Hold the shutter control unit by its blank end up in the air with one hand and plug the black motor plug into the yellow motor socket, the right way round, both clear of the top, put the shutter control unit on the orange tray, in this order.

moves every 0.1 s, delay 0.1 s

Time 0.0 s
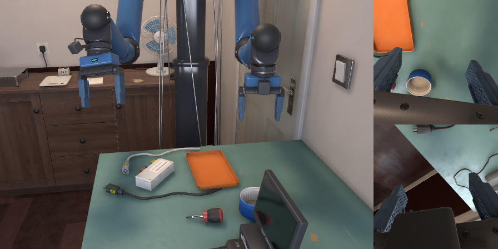C523 R445583466508591460596482478094e447566560 L554600480500600500600500496094e557566556

hold
R499501500501502499500 L497499499500501502500
R499502500502506497500 L493499498499502505500
R498503500503509495500 L489500496498503508500
R498502500504511493500 L486503494498505511500
R498502500505513492500 L484506492497505512500
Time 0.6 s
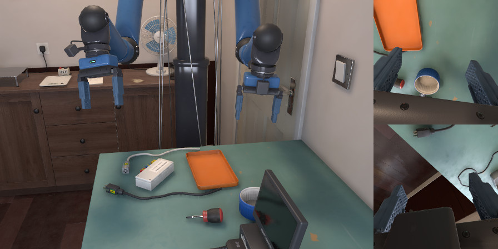C523 R444584466510593464590476463094e446565559 L548601478486599498599514490094e558566556

R499502501506514492500 L482509491497505513500
R500501501506515491500 L481512490497506514500
R500500501506515491500 L482513489497506514500
R500499501506514491500 L482513489497506513500
R500500501506514492500 L482512489497505513500
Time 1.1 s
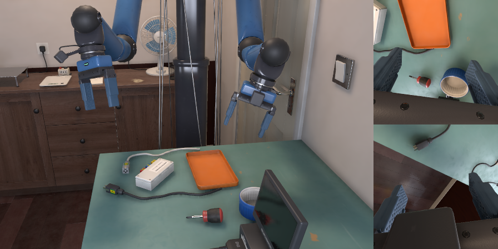C523 R444585466516594471573469439094e444562556 L539607472464593496591535479094e560565554

R499500500506515492500 L482511490497505514500
R499500500506515491500 L483510491497506514500
R500501501506514491500 L484507492496506513500
R500502501506514491500 L485505493496505513500
R499502500505515492500 L486502494497505513500
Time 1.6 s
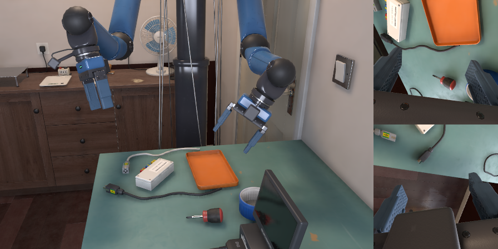C523 R444586466524594476547467418094e441560553 L530612467441580495577555467094e561561550

R498502500505515492500 L487498495497506513500
R498503500506514491500 L488495498497506513500
R498505499506514491500 L489491499497505514500
R497506499506515492500 L491487501497505514500
R497506499506515492500 L492482502497506513500
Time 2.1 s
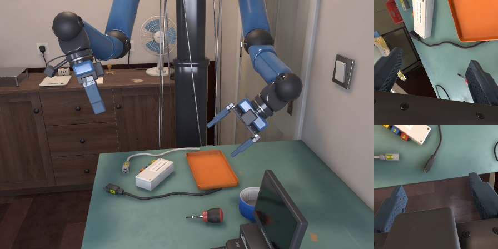C523 R442588466532592479516472405094e439559553 L523609466422562499557570456094e564557545

R497507498505514491500 L493479504498506513500
R496509498505514491500 L494475506498506513500
R495510498506515491500 L495472507497506513500
R496510498506515492500 L495469508497506513500
R495510498505515492500 L495467509498505513500
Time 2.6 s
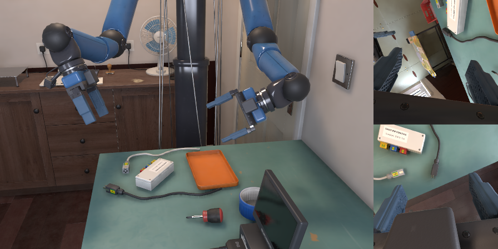C523 R440594464542588478482485403094e435558553 L520592469408539506530579446094e566555544

R494511498505515491500 L495466509498505513500
R495511498505514492500 L494468508497506512500
R495510497505513493500 L493471506498505511500
R495508497504511493500 L493477504499504510500
R496506498503509495500 L493485502498504509500
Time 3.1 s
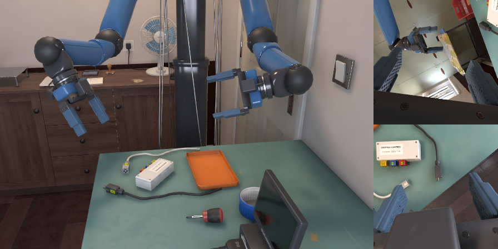C523 R437599463549584475459497409094e432558553 L517578472403522513511581442094e566555544

R498504499502506497500 L494492500
L497497500500501502500
hold
hold
hold
R500502500 L500501501
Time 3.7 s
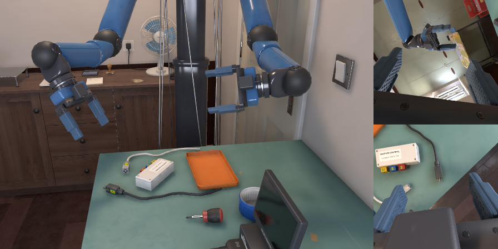C523 R437600462549583474454500411094e432558554 L515576472403517515505580441094e565553542

R500507500e500506499 L500507500e500508501
R500514500e500515499 L500514500e500516501
R500520500e500520499 L500520500e500521500
R500525500e500520500 L500525500e500520499
R500524500e500520500 L500525500e500519499
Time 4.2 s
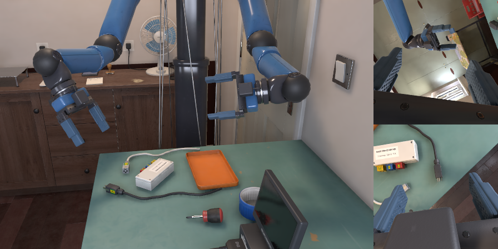C523 R437608462549583474454500411094e432566553 L515584473403517515505580441094e565561542

R500521501e500520500 L500521500e500520500
R500519501e500520499 L500519500e500520500
R500518501e500519499 L500519500e500521500
R500519500e500520499 L500520500e500521500
R500520500e500520499 L500520500e500522501
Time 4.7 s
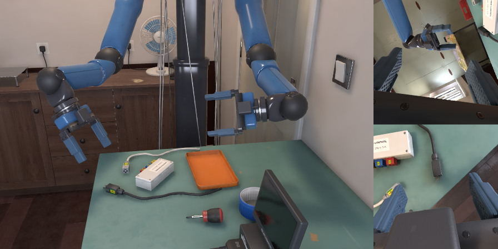C523 R437620462549583474454500411094e432577553 L515596472403517515505580441094e565572542

R500521500e500520500 L500520500e500522501
R500520501e500520500 L500520500e500521501
R500518501e500520499 L500518501e500521501
R500512501e499518499 L500513501e500522502
R500505500e499510499 Le500513501
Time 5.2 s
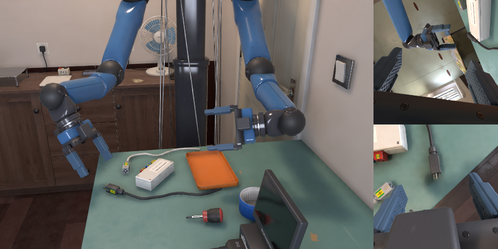C523 R437631462549583474454500411094e432588554 L515607472403517515505581441094e565584542

R500501500
hold
hold
hold
R507506497499500497477
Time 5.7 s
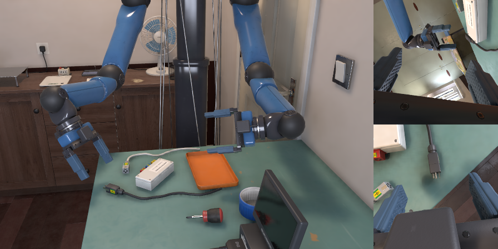C523 R437631462549583474454500411094e432589554 L515607472403517515505580441094e565585542

R515512493498500494460
R519514491497500493460
R519514491496500493460
R515516493497500494468
R509516496498500497500
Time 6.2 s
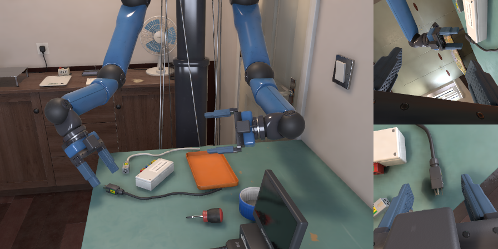C523 R445638458558576471454501411058e433588552 L515607472403517515505580441094e565585542

R503514498499500499500 L500500500
R501510500
R500505500
hold
hold
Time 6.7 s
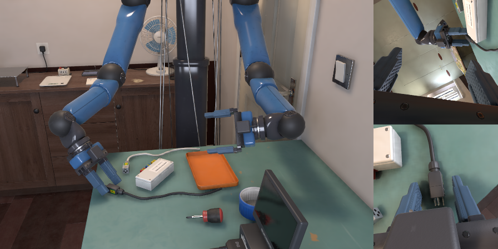C523 R447644457560574470455501411048e433587551 L515607472403517515505580441094e565585542

R500499501500500500460
R500500501500500500460
R500500500500500500460
hold
R500499500500500500460
hold
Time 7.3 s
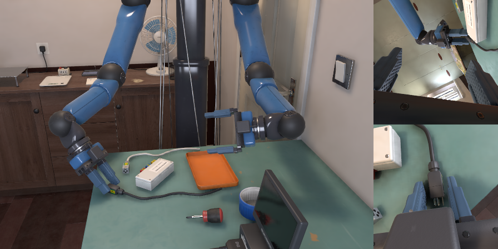C523 R447644457560574470455501411020e433587551 L515607472403517515505580441094e565585542

hold
hold
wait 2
R500490500 L498499502500500501500
R500479499500501499500 L496499503500500502500
R502473497501502497500 L494498505500501504500
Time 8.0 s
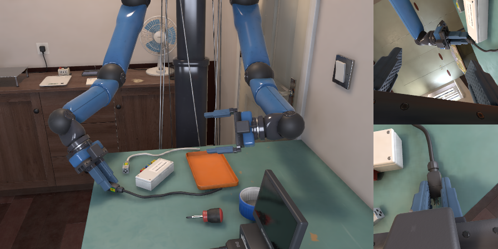C523 R447639457560574470454501411019e433588552 L514607473402516515504581441094e565585543

R503473495502503493500 L492497506500502505500
R505478494503505489500 L490497507500502506500
R507485494504507486500 L490498507500501506500
R509490497505507484500 L491498506500501506500
R511492500505506484500 L493497506500501505500
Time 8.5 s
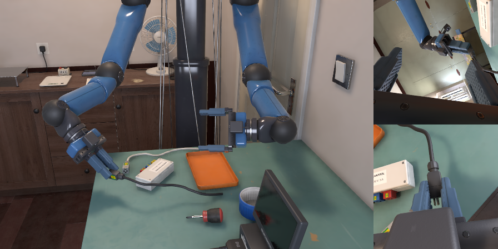C523 R451629455573561468447520418019e432585550 L509606476402504518493580441094e563587544

R514492504505505484500 L495497505500501504500
R517491508506505484500 L497498504500501504500
R520489512507504484500 L499498503500501504500
R522487515507503484500 L499497502500501504500
R524484519507502484500 L500497501500501504500
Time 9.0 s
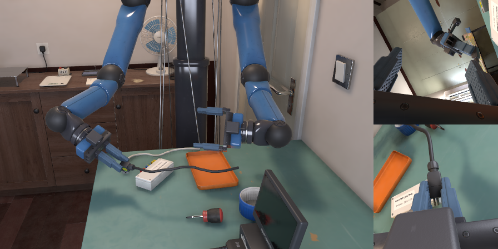C523 R460624459584543467449543426019e433591555 L507605478402497519486580441094e562587544

R525482522507501484500 L500498501499501503500
R526479525508499484500 L500498501500501503500
R527478527509498484500 L500498501500501503500
R528477528509498484500 L499498501500501502500
R528476528508498485500 L497498501500501502500
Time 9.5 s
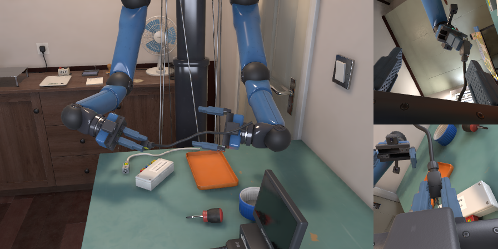C523 R474612473594522473465568435019e439601566 L507604478403492521481579441094e562584542

R525477524507497487500 L496498502
R522480520506497489500 L494498502500500501500
R517483515504498493500 L492498502
R513487511502499496500 L492499502
R507493506
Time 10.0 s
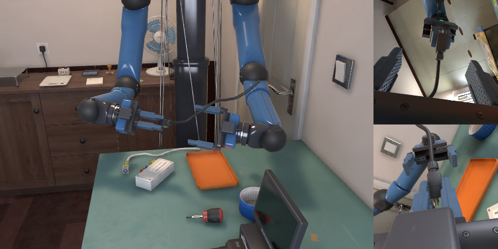C523 R485602483597509478479578441019e443605574 L504603479403490522479578441094e560585543

R502498503 L499500501
L500499500
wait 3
R500499500
hold
L496500502500500500460
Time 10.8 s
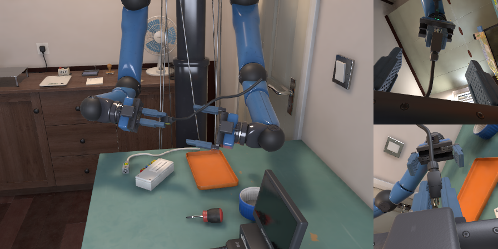C523 R486602484597509478480578441019e444606575 L504603479403490522479578441094e560586543

L489499503500500500460
L481498505500500500460
L475497506
L474497507500499500460
L476497506500499500473
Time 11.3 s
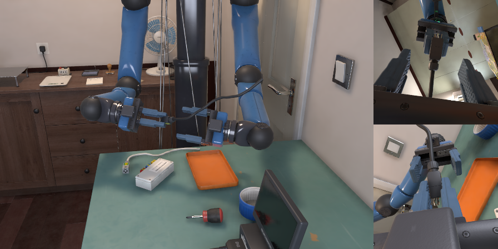C523 R486602484597509478480578441019e444606575 L493602482403491521480578441057e555589547

L481498505
L486499504
L492499502
L497499501
hold
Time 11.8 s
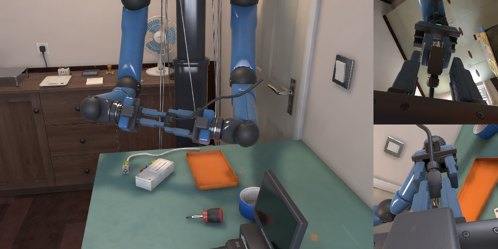C523 R486602484597509478480578441019e444606575 L486602483403491521480578441044e552591549

hold
L500499500500499500460
L500499500500499500460
L500500500500500500460
hold
L500499501500500500464
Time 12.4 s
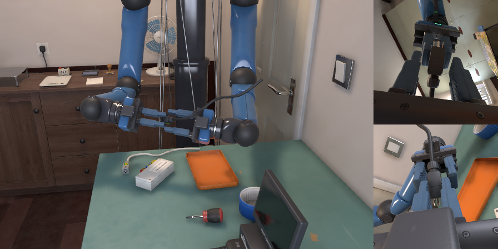C523 R486602484597509478480578441019e444606575 L486602483403490520480578441029e552591549

hold
hold
L500500500
hold
hold
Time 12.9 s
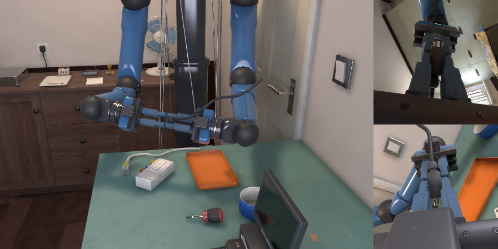C523 R486602484597509478480578441019e444606575 L486602483403490520480578441019e552591549

hold
hold
R500500500500500500517
hold
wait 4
R496499502500500500524
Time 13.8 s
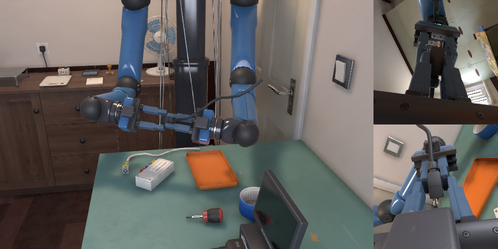C523 R486602484597509478480578441036e444606575 L486602483403490520480578441019e552591549

R489498503
R482498504500500500540
R477497506500500500534
R478498505501501502500 L503499502497500499500
R485501502503504505500 L507500505493500496500
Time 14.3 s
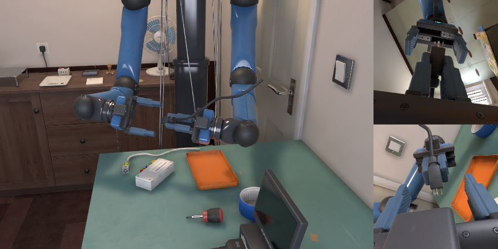C523 R477601486597509478479579442094e440606575 L486602483403491520480578441019e552592550

R491503500506507508500 L511501508490500493500
R494505499507509511500 L514500510488501492500
R495507499508510512500 L514500510487501491500
R496508498508510512500 L513501508486501491500
R497509496508511513500 L512502507486501491500
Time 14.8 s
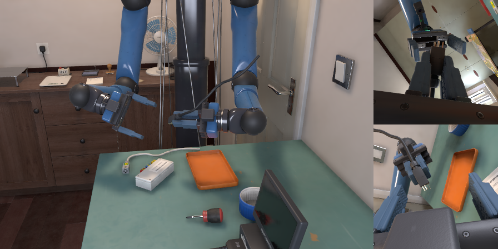C523 R472604485589530466457579456094e441608579 L493602488403509521490566425019e556597555

R499510495508511513500 L511501507486500490500
R501511496508510513500 L512501507486500490500
R501511496508510513500 L512501506486501491500
R501511496508511513500 L512501506486501491500
R502511496508511512500 L511501506486501490500
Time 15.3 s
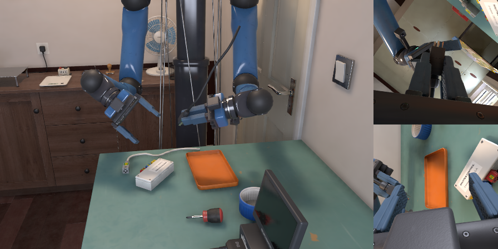C523 R472610483570556456431570479094e445608580 L499603491407532516500544410019e557600560

R502512496508510512500 L511501506486501490500
R502512496508510513500 L511501506485501491500
R503512496508511513500 L512501505485500491500
R503511496508511513500 L512501506486500490500
R503511496508511513500 L512500506486501490500
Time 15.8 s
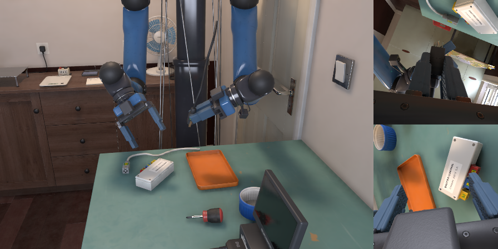C523 R473617480545577455415552505094e450607578 L506604494415552504505517402019e558604566

R503512496508510513500 L512500505486501491500
R504513496509510512500 L512500505486500491500
R504512496508511512500 L513501505486500490500
R504512496508511513500 L513500505486501490500
R504512496508510513500 L513499506486501491500
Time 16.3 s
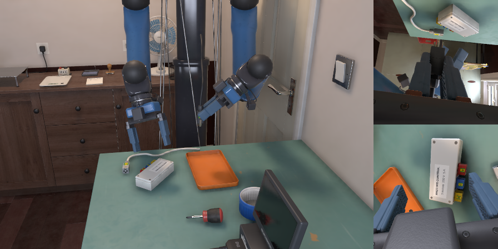C523 R475624478516591462409528529094e458604571 L513604497426567489505489401019e558607572

R503511497508510512500 L514499506487500491500
R503510498507509511500 L514499506488500492500
R502508498506507509500 L512499506490500493500
R501507498505506507500 L510499505492500494500
R501505499503504505500 L506499503495501496500
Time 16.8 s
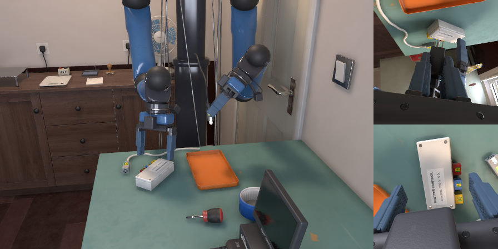C523 R477629476491596474412504547094e464599564 L520604500437573473501466406019e558610580

L503499501
hold
hold
hold
hold
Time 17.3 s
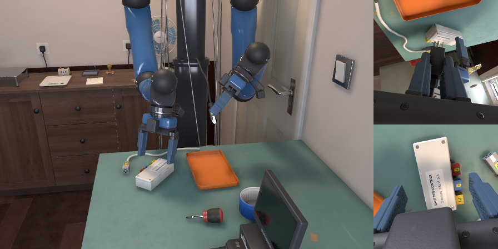C523 R477630476487596476413501549094e465599564 L521603501439574472499464407019e558610580

hold
hold
hold
hold
hold
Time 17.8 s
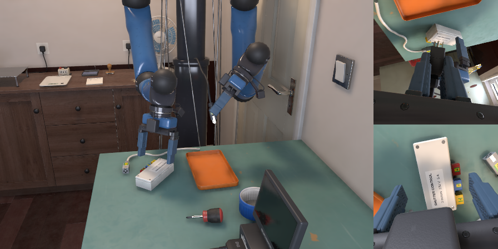C523 R477630476487596476413501549094e465599564 L521603501439574472499464407019e558610580

R495505492498500502495
R490511483495500503490
R487514478493500504500
R487514478493500504500
R490515483494500503500
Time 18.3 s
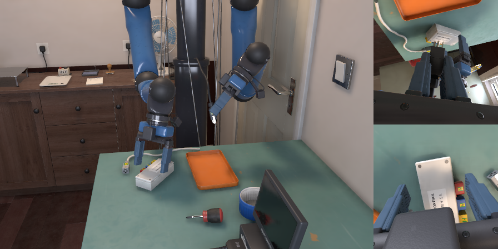C523 R472636467482593468413500549084e464598562 L521603501439574472499464407019e558610580

R494516489496500502500
R496515495 L500500501
R498511498
R500506500
hold
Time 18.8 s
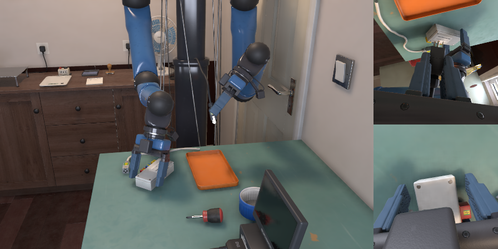C523 R470643464480591465413500549084e464598562 L521604501439574472499464407019e558610580

hold
R500500500500500500460
R500500500500500500460
R500499500500500500460
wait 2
R500500500500500500460
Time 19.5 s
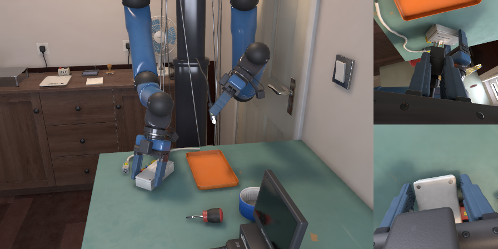C523 R470643464480591465413500549059e464598562 L521604501439574472499464407019e558610580

R500500500500500500490
R500501501500500500490
R500501501500500500490
R500501501500500500490
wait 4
R501492500 L499499500497500498500
R503484499 L497499500495501495500
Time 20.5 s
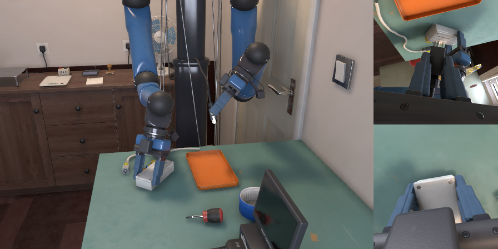C523 R471643464481591464413500549055e464598562 L521604501439574471499463407019e558610580

R507479499502502497500 L496499501493502491500
R512479500505504493500 L496498501492503489500
R517481499507505490500 L495498502490503488500
R521485499509506487500 L495497502489504487500
R523487499510507486500 L496497503489504487500
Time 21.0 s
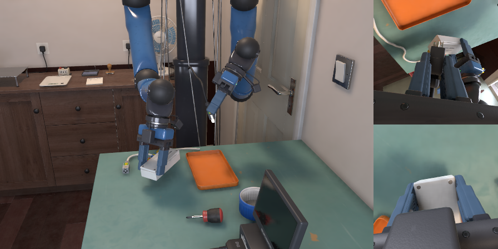C523 R477633464489596473416506554055e465591555 L519603501452579462487450414019e555611582

R523489499510507486500 L496497503489504487500
R522491501510507487500 L495497503489503486500
R521492502510507487500 L495497503488503486500
R520493502509506487500 L494497502488504486500
R518493502509506487500 L494496502489504486500
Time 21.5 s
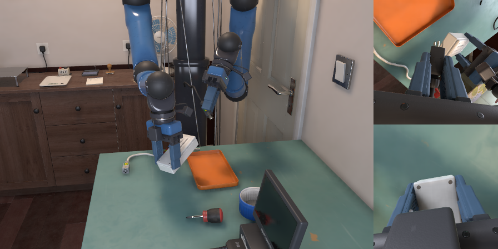C523 R489628464512599491427514567055e466582545 L516602502470579447466439428019e551612587

R517493503509506487500 L494496501489504487500
R516492503508506487500 L494497500489504487500
R514492504508506488500 L494498499488503486500
R513492504508506489500 L493498499488503486500
R512492505508506489500 L493498498489504487500
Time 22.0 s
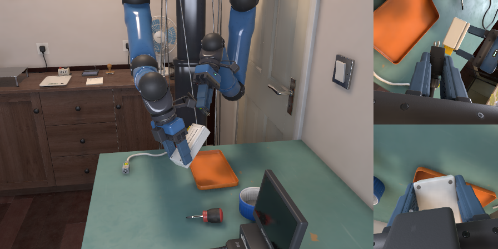C523 R498624465534594504440518578055e464576541 L513600502487572432445438445019e549613593

R512491504507505489500 L493499496489504487500
R512491504507505490500 L493499494489504487500
R511491504507505491500 L493499494489504487500
R511491503506504492500 L495499494490503488500
R510491502504503493500 L497499494492502491500
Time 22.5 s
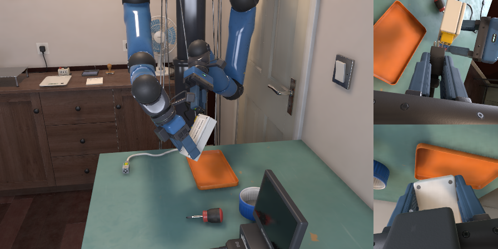C523 R505620467551585513451517586055e463574539 L509600499498559419426445462019e549614597

R510491502503502495500 L498499493494502494500
R510492502502501497500 L500499493496501496500
R507495501 L501499496
L501499499500500500500
hold
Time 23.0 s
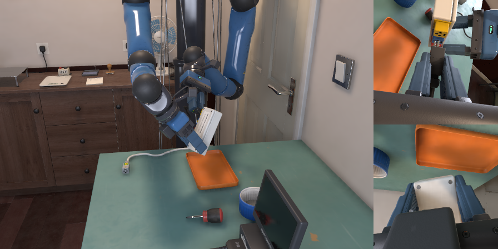C523 R509617468557581515454516587055e463573538 L509599496501553415421449467019e549614598

hold
hold
hold
hold
hold
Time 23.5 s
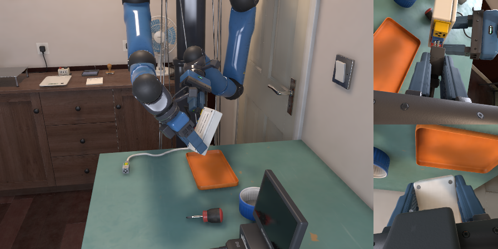C523 R509617468557581515454516587055e463573539 L509599496501553415421449467019e549614598

L500499499
L501499497
L502499497
L501499498
L500499499
L500499500
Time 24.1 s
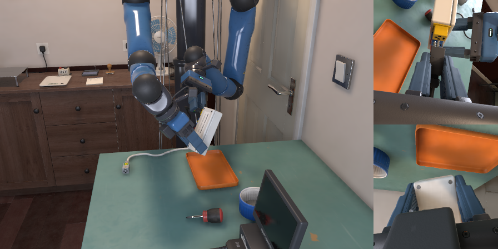C523 R509617468557581515454516587055e463573539 L509599495501553415421449467019e549614597

hold
hold
L501499500
L502499499499500499500
L502499498
L501500498
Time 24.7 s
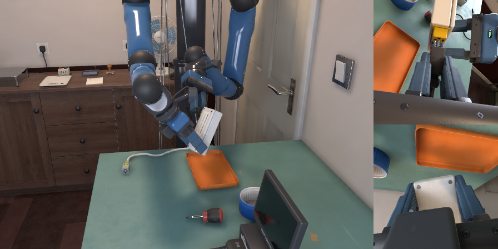C523 R509617468557581515454516587055e463573539 L510599494502552415420449468019e549614597

L502499497
R499500501 L502499496
R499500501500499499500
L501499499
R500499501499499500500
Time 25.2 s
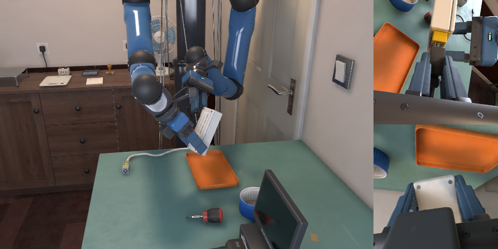C523 R509617468557581515455516588055e463573538 L510599493501552415420449468019e548614596

hold
hold
R499500503499498499500 L502500498
R499500504499497499500 L502500495
R499500505499496499500 L503501494498502503500
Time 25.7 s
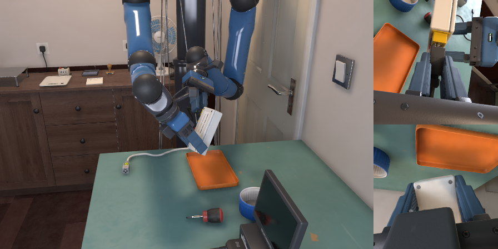C523 R509617468557581514455516588055e463573539 L511599492501552415420449468019e548613596

R499499505498495498500 L504501493497502504500
R500499506 L503501494501498498500
L502499494505495493500
L501500493501499498500
L502502493496503505500
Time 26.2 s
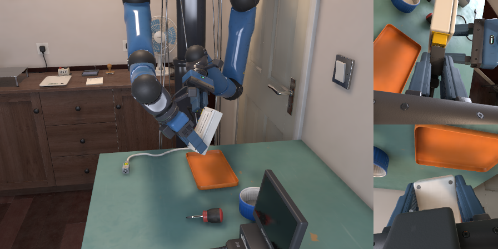C523 R509616468558580515455516588056e463573538 L511598492502553415420450467019e548613595

L503501494499500501500
L503499495504496494500
L502500494500499499500
L502502493495503505500
L503501494499500500500
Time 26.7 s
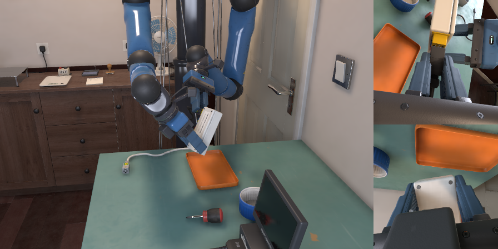C523 R509617468557581514455516588056e463573539 L511599491499552415421447469019e549614596

L503499494504497494500
L502500493500499499500
L503502493495502505500
L503501494498500500500
R501500507 L502499494504496494500
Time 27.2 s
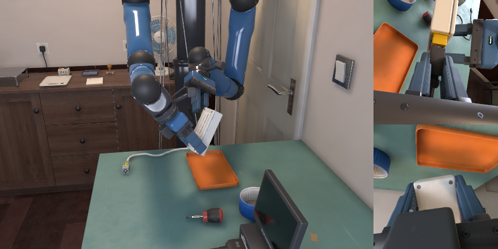C523 R509616468558580515455516588056e463573539 L511598491501553416420449467019e549614596

L502500494500499499500
L503502493495503505500
L503501494499500500500
L502498494504496494500
L502499493500499499500
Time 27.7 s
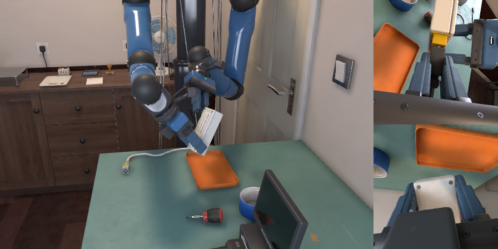C523 R509616468558580515455516588056e463573538 L511598491502555416420451466019e547613593

L503502493495503505500
L503501494498500500500
L502499494503496494500
L502499493500499499500
L503501493495502504500
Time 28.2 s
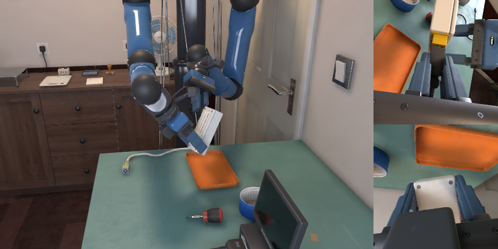C523 R509616468558580515455516588056e463573538 L511598491500554416420450467019e548613594

L503501494499500500500
L503499494504496494500
L502499493502497496500
L502501493498500500500
L503501494497501501500
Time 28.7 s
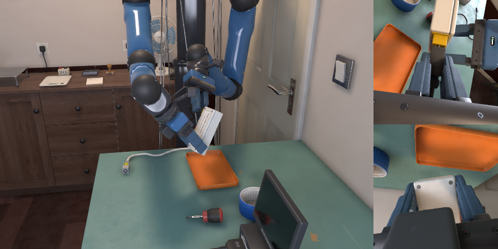C523 R509617468558580515455516588056e463573538 L511598491501555416420450467019e548613594

hold
hold
hold
hold
hold
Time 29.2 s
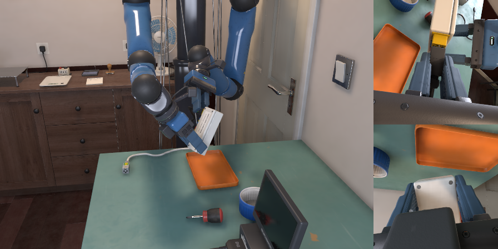C523 R509616468558580515455516588056e463573538 L512598491500554416420450468019e548613594

hold
hold
hold
hold
hold
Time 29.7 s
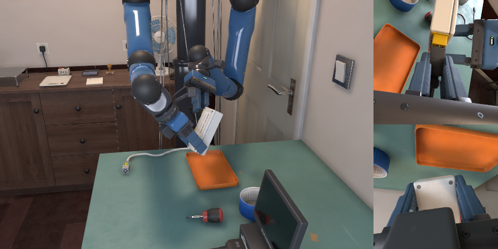C523 R509616468558580515455516588056e463573538 L512598491500554416420449468019e548613594

L503502494496501503500
L503503494495501505500
L504502494499498499500
L503500494504495493500
L502501493500498498500
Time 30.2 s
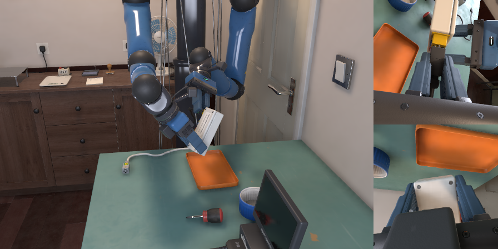C523 R509617468558580515455516588056e463573538 L512599491501554416420450467019e548613594

L502503493495502505500
L503501494499500500500
L503499494504496494500
L503500493500498498500
R499500505497495500500 L503502493495502504500
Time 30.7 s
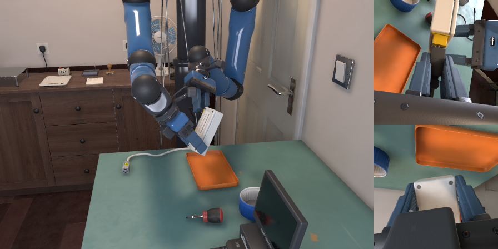C523 R509617468558580515455517588056e463573538 L512599491500553416420449468019e549613595

L503501493499499500500
L503500494504496494500
L502500493500499499500
L503502493495502504500
L503501494499499500500
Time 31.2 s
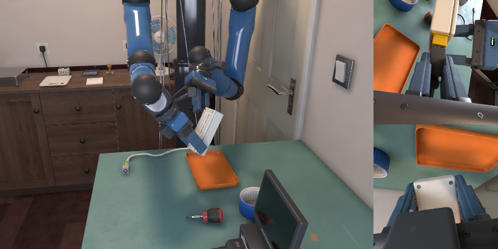C523 R509617468557581514455517588056e463573539 L512599491497552415421446470019e550614596

L503500494504496494500
L502500493500499498500
L503502493495502504500
L503501494499499500500
L503499494504496494500
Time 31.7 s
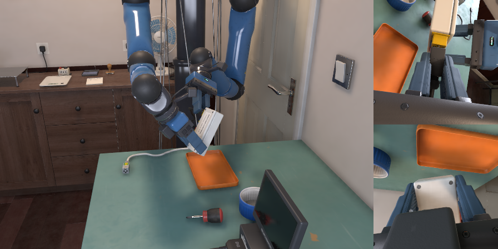C523 R509617468557581514455516588056e463573539 L512599491498553415421447469019e549614596

L502500493500499498500
L503502493495502505500
L503501494499499500500
L503499494503496494500
L503500493500499498500
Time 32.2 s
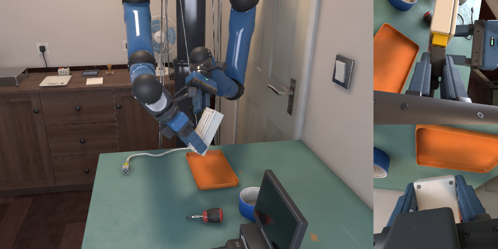C523 R509616468558580515455516588056e463573538 L512599491500554416420449467019e548613594

L503502493495502504500
L503501494499499500500
L503499494503496494500
R499500506 L503500493500498498500
L503502493496502504500
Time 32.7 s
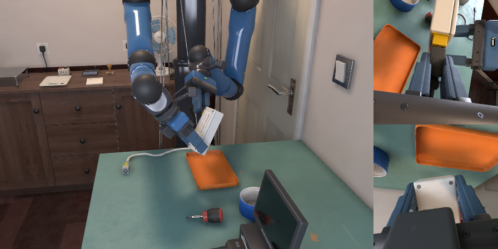C523 R509616468558580515455516588056e463573538 L512599490499554416420449468019e549613594

L504501493499499500500
L503499494503495493500
L503499494502497496500
L503501493498500501500
hold
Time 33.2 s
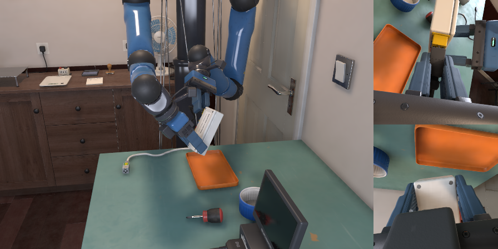C523 R509617468557581515455516588057e463573539 L512599490499554416420449468019e548613594

hold
hold
hold
hold
hold
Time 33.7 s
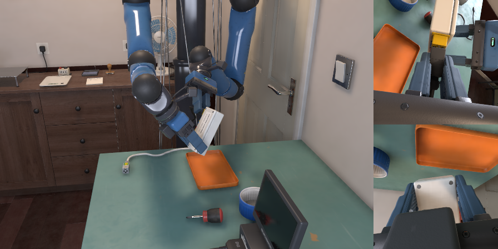C523 R509616468557581515455516588057e463573538 L512599490499554416420448468019e549613594

hold
hold
hold
hold
hold
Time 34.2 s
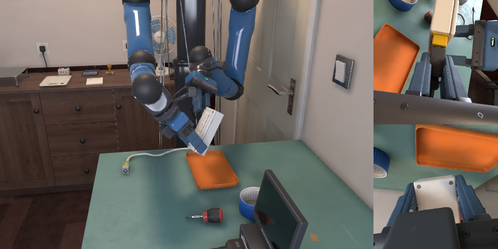C523 R509616468557581515455516588057e463573538 L512599490499554416420448468019e549613594

L503502494500500500500
R500500507497494498500 L503503493501501500500
L504503493
L504503492500500499500
R500499508497493499500 L503503491
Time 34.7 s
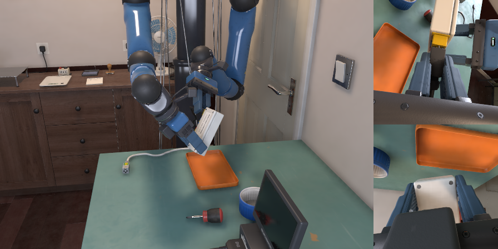C523 R509617468558581514456517588057e463573539 L513599490496555416420448470019e549613595

L503502491
R500499509497492498500
L504502490500499499500
R499500508
L504502490500499499500
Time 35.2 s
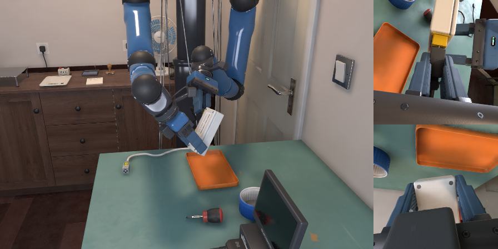C523 R509617468558580514455517588057e463573539 L513599490496555417420448470019e549613594

hold
hold
R500500508497494499500 L504501493499499499500
R499501507 L504500495498500500500
R499501506497494500500 L504500495496502504500
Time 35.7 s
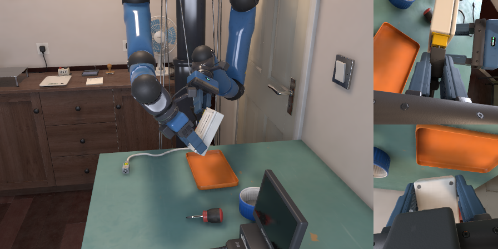C523 R509617468558580514455517588057e463574539 L513599490495555417420448471019e550613595

L503499495495502506500
L503498495498499501500
L502498495502497495500
L502499494504495492500
L502499494504495492500
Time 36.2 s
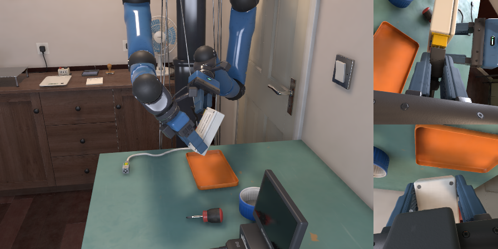C523 R509617468558580515454517587057e463573539 L513599490496557418419450468019e549613594

L503500494500498497500
L505500494496501502500
L506500495494503506500
R500500506498495499500 L505499495494503507500
L503499495498499501500
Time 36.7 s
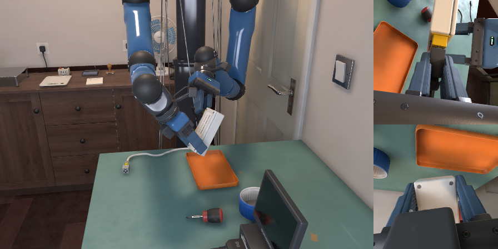C523 R509617468556581514455517588057e463574539 L514599490490553416421444474019e551614597

L501498494502496495500
L501499494504495492500
L502499494504496492500
L504500495501498497500
L505500495496501503500
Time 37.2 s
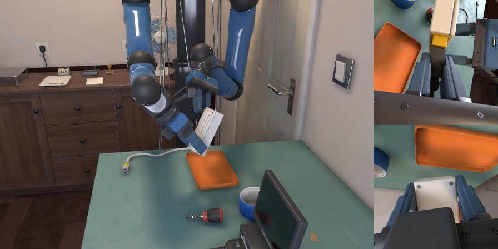C523 R509617468558580515455516588057e463573539 L512599490497558419419451468019e548613592

L505500496494502506500
L504499496494502506500
L503499495498500501500
L502498494502497496500
L501498494504495492500
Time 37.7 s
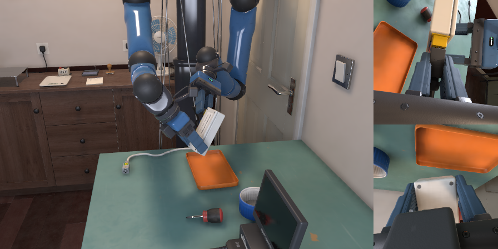C523 R509617468557581515455516588057e463573539 L513599490493555417421447471019e550613595

L502499494504495492500
L503500495500498497500
L505500496497501502500
L505500496497501502500
hold
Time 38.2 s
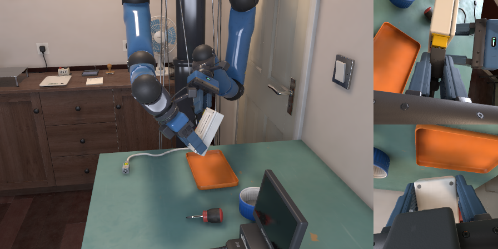C523 R509617468557581514455516588057e463573539 L513599490494557418420448470019e549613594

hold
L502499494499499500500
hold
hold
hold
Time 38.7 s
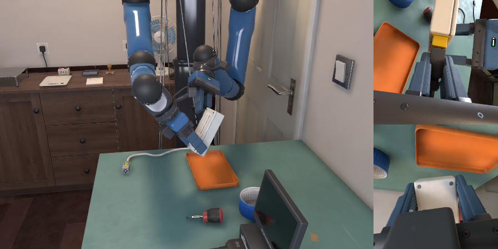C523 R509617468557581514455516588057e463573539 L513599490494557418420448470019e549613594

hold
R499501505
hold
L502499495498500501500
L503500494495502505500
L503500494495503505500
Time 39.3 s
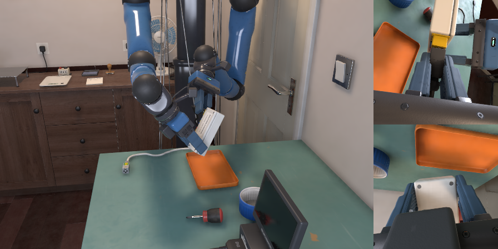C523 R509617468557581514455516588057e463573539 L513599490492555417420446472019e551614595

R500500507 L503499494499499499500
L502498494503496493500
L501499494505495490500
R498501504497494499500 L502500494505496492500
L504501494500499498500
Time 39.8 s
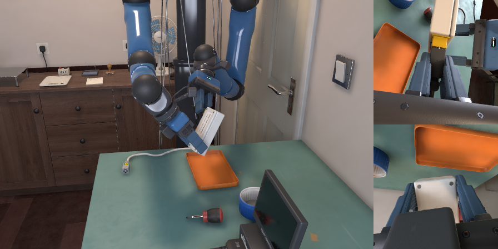C523 R509617468558580515455516588058e463573539 L513599489496559419419451469019e548613591

R499500505 L505501494495502504500
L505500495493503508500
L504499495494503507500
L503499495499499500500
L501499494503496494500
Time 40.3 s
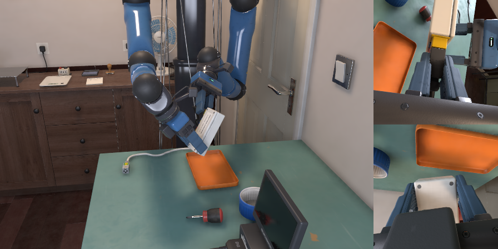C523 R509617468557581514455517588058e463573539 L514599489488554416421444475019e551614596

L501499493506494490500
L502499493505495492500
L504500494500499499500
L505501495495502505500
L505500495493503508500
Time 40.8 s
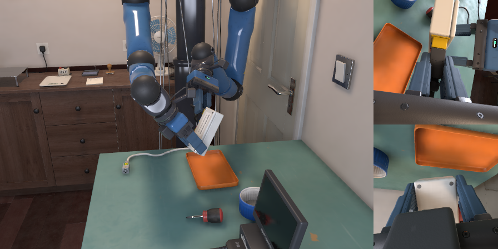C523 R509617468557580515455516588058e463573539 L513599489494558419419450470019e549613593

L504499495494503507500
L503499495499499500500
L501499494503496493500
L501499493506495490500
L502499494505496492500
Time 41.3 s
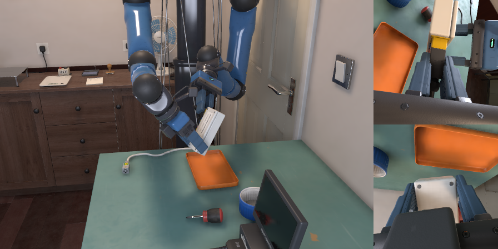C523 R509617468558580515454516588058e463573539 L514599489493558419419449471019e548613591

L504500494500499499500
L505501495495502505500
L505500496493503508500
L504499495494502507500
L502499494499499500500
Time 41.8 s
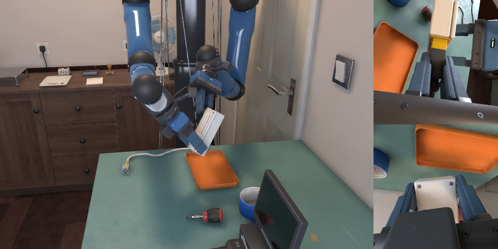C523 R509617468557581514455516588058e463574539 L514599489488555417421444474019e551614595

L501498494503496493500
L501499493506495490500
L503499494505495492500
L504500495500498499500
L506501495495501505500
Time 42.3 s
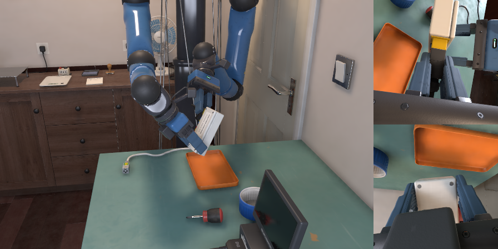C523 R509617468558580516454516588058e463573538 L513598488496561421418452468019e548612590

R500500505 L506500495493503509500
L504499495494503508500
L502499494499499500500
L501498494503496493500
L501499494505494489500
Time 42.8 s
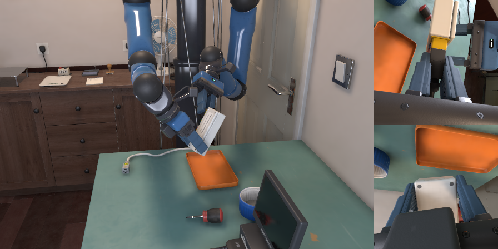C523 R509616468558580515454516587058e463573538 L514599489490558419420447472019e550613593

L503499494504495491500
L504500494500498499500
L506500495497501504500
L506500496497500503500
L504499495498499501500
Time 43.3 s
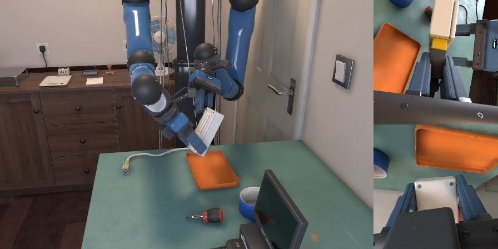C523 R509617468557581515455516588058e463573539 L514599488492559420419449471019e549613592

hold
hold
hold
hold
hold
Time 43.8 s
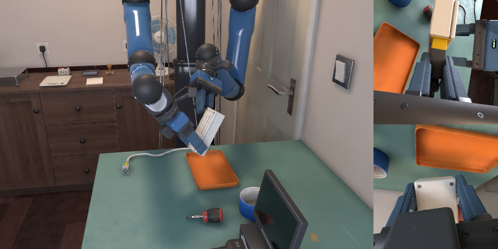C523 R509617468557581515455516588058e463573539 L514599488491559420419449471019e549613592

hold
hold
hold
R499500504498496499500 L501500497498499500500
R500500502499498499500 L501501499
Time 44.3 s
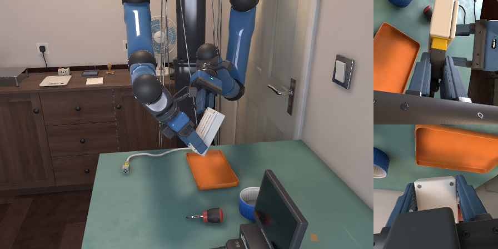C523 R509617468557581515454516587058e463573539 L514599488491558419419448472019e549613592

R500499501499500500500 L500502501497499500500
R500498499500501500500 L498501503496498499500
R500498499501502500500 L497501504497498499500
L497501504497499499500
R500500499501500500490
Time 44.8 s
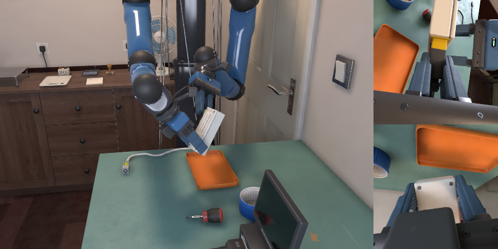C523 R509616468557581514456516588056e463573539 L513600489494553416420447472019e550614596

R500499499501500500490
R500498499500501500490
hold
hold
hold
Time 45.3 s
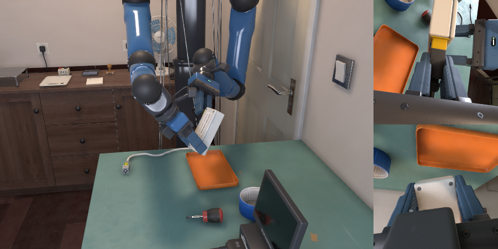C523 R509617468558581514456516588055e463573539 L513600489494553415419447473019e550614596

hold
hold
L499500503500499500500
L499500504500498501500
L499500504500498501500
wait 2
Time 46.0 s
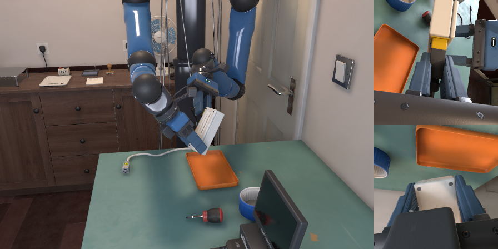C523 R509617468557581514455517588055e463573539 L513600490496552415421447471019e550614596

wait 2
R500499499500501500500 L500499502
R499499500 L500499502500500500525
L500499501
R500500500500500500500
L500499501
hold
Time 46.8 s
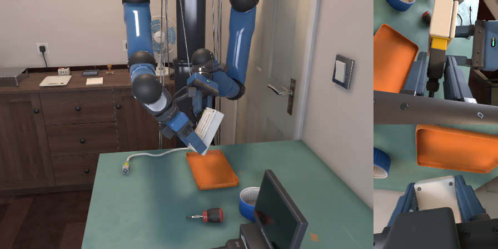C523 R509617468557581514455517588055e463574539 L513600490496552415421447471042e550614596

hold
L500499502
L501495509
L501489517
L501485524
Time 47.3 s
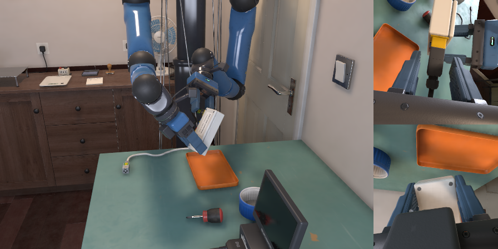C523 R509617468557581514455517588055e463574539 L513598493496552415421447471044e551614598

R499497501 L503485527
R498492500 L510491523
R498486498 L520500518
R496480496498497501500 L527508512
R494475495496493503500 L531512506
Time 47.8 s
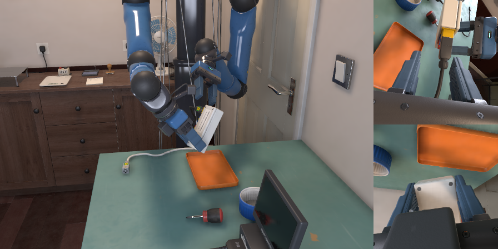C523 R508613467557581513455517587055e463572538 L519595505496552415421447471044e557615607

R492472492494490505500 L531512503
R490470490492487506500 L528509501
R489471489491486507500 L524505499
R489473488490486507500 L521503498
R490475487490486507500 L518502498
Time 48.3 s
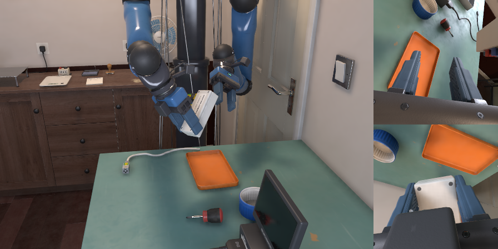C523 R502596461543589511432524569055e465560532 L535600505496552415421446471044e561615616

R490476486491486507500 L517500497
R491477487491486507500 L515498497
R492479488490486507500 L514497497
R493482488490486508500 L513497497
R494485489491486508500 L512497498
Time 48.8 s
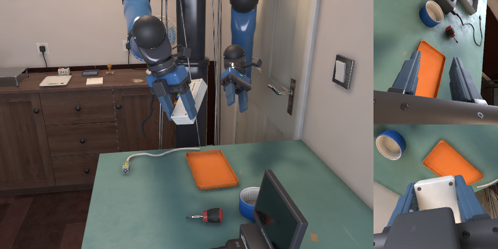C523 R498586454530595504415525546055e467548528 L543599504496552415421446471044e560615617

R496488491491486507500 L511496498
R498490492490486507500 L511496497
R500494493490486507500 L510496497
R503498495490486507500 L511495497
R506503498490487507500 L511495497
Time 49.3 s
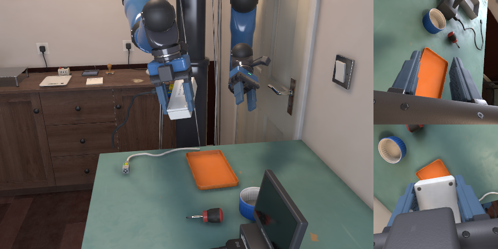C523 R497581449517598492403518516055e471548529 L549597502496552415421447471044e560615615

R508507501491487507500 L510496498
R512513504491486508500 L510496498
R515518507490486508500 L510496497
R519527511490486507500 L510496497
R522534514491486507500 L510496498
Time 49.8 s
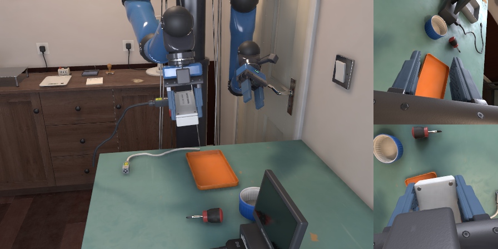C523 R503589451508597476401505487055e477565537 L555595500496552415421447471044e559615612

R525539517492488506500 L509497499
R525541518493490505500 L507497499
R524544519495492504500 L506497499
R522545518497495503500 L505498499
R520544516 L504499499
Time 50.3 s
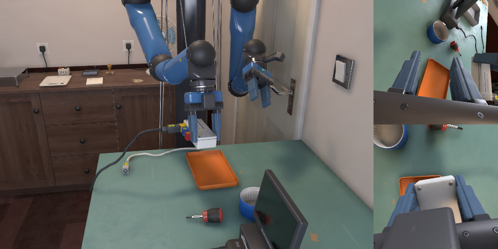C523 R516612460505593464406493468055e482582551 L559594499496552415421447471044e559615610

R517542515 L505499499
R513538514 L505499500
R510534511 L503499500
R508529508 L502499500
R505523506 L502499500
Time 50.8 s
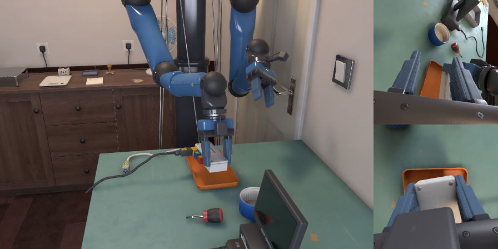C523 R525635467504593464406492467055e483588558 L561594499496552415421447471044e559615609

R503518504 L502499500
R502513503 L502500500
R501506502 L501500501
hold
hold
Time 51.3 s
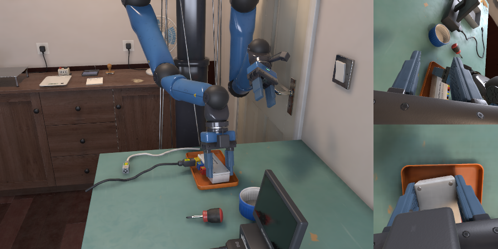C523 R526641469504593464406492467055e483589559 L562593499496552415421447471044e559615609

hold
R500501500500500500513
hold
hold
hold
R500498500
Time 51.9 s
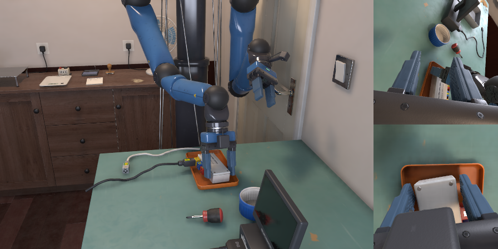C523 R526641469504593464406492467068e483589559 L562594499496552415421447471044e559615609

R500492500
R500485501
R500477502
R499472503500500501526
R499467504
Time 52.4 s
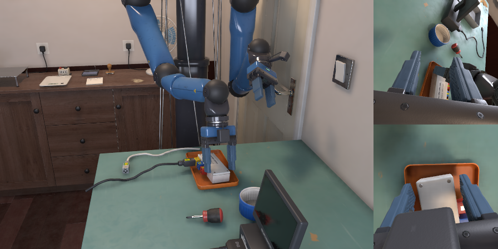C523 R525632469504593464406491467068e483589559 L562593499496552415421447471044e559615609

R500464505500500500500
R500463507
R499465507
R499470506
R500476504
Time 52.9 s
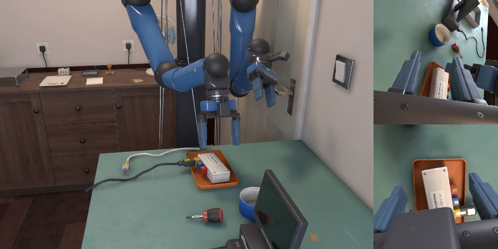C523 R525613473504593463406491467094e485588558 L562593499496552415421447471044e559615609

R500487502
R500496500
hold
hold
hold
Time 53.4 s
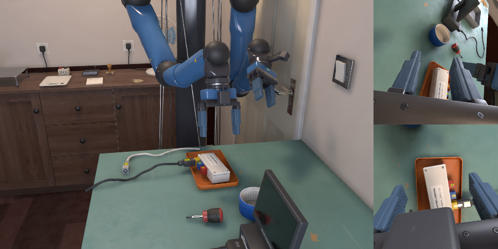C523 R525610473504593464406491467094e485587558 L562593499496552415421447471044e559615609

hold
hold
hold
hold
hold
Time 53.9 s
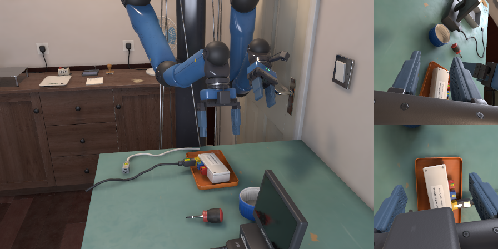C523 R525610473504593464406491467094e485587558 L562593499496552415421447471044e559615609

hold
hold
hold
hold
hold
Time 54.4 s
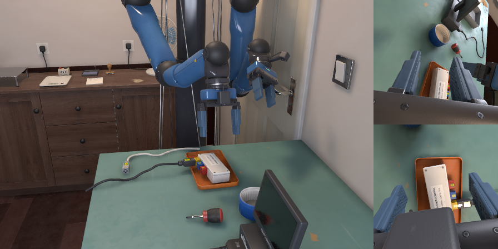C523 R525610473504593464406491467094e485587558 L562593499496552415421447471044e559615609

done
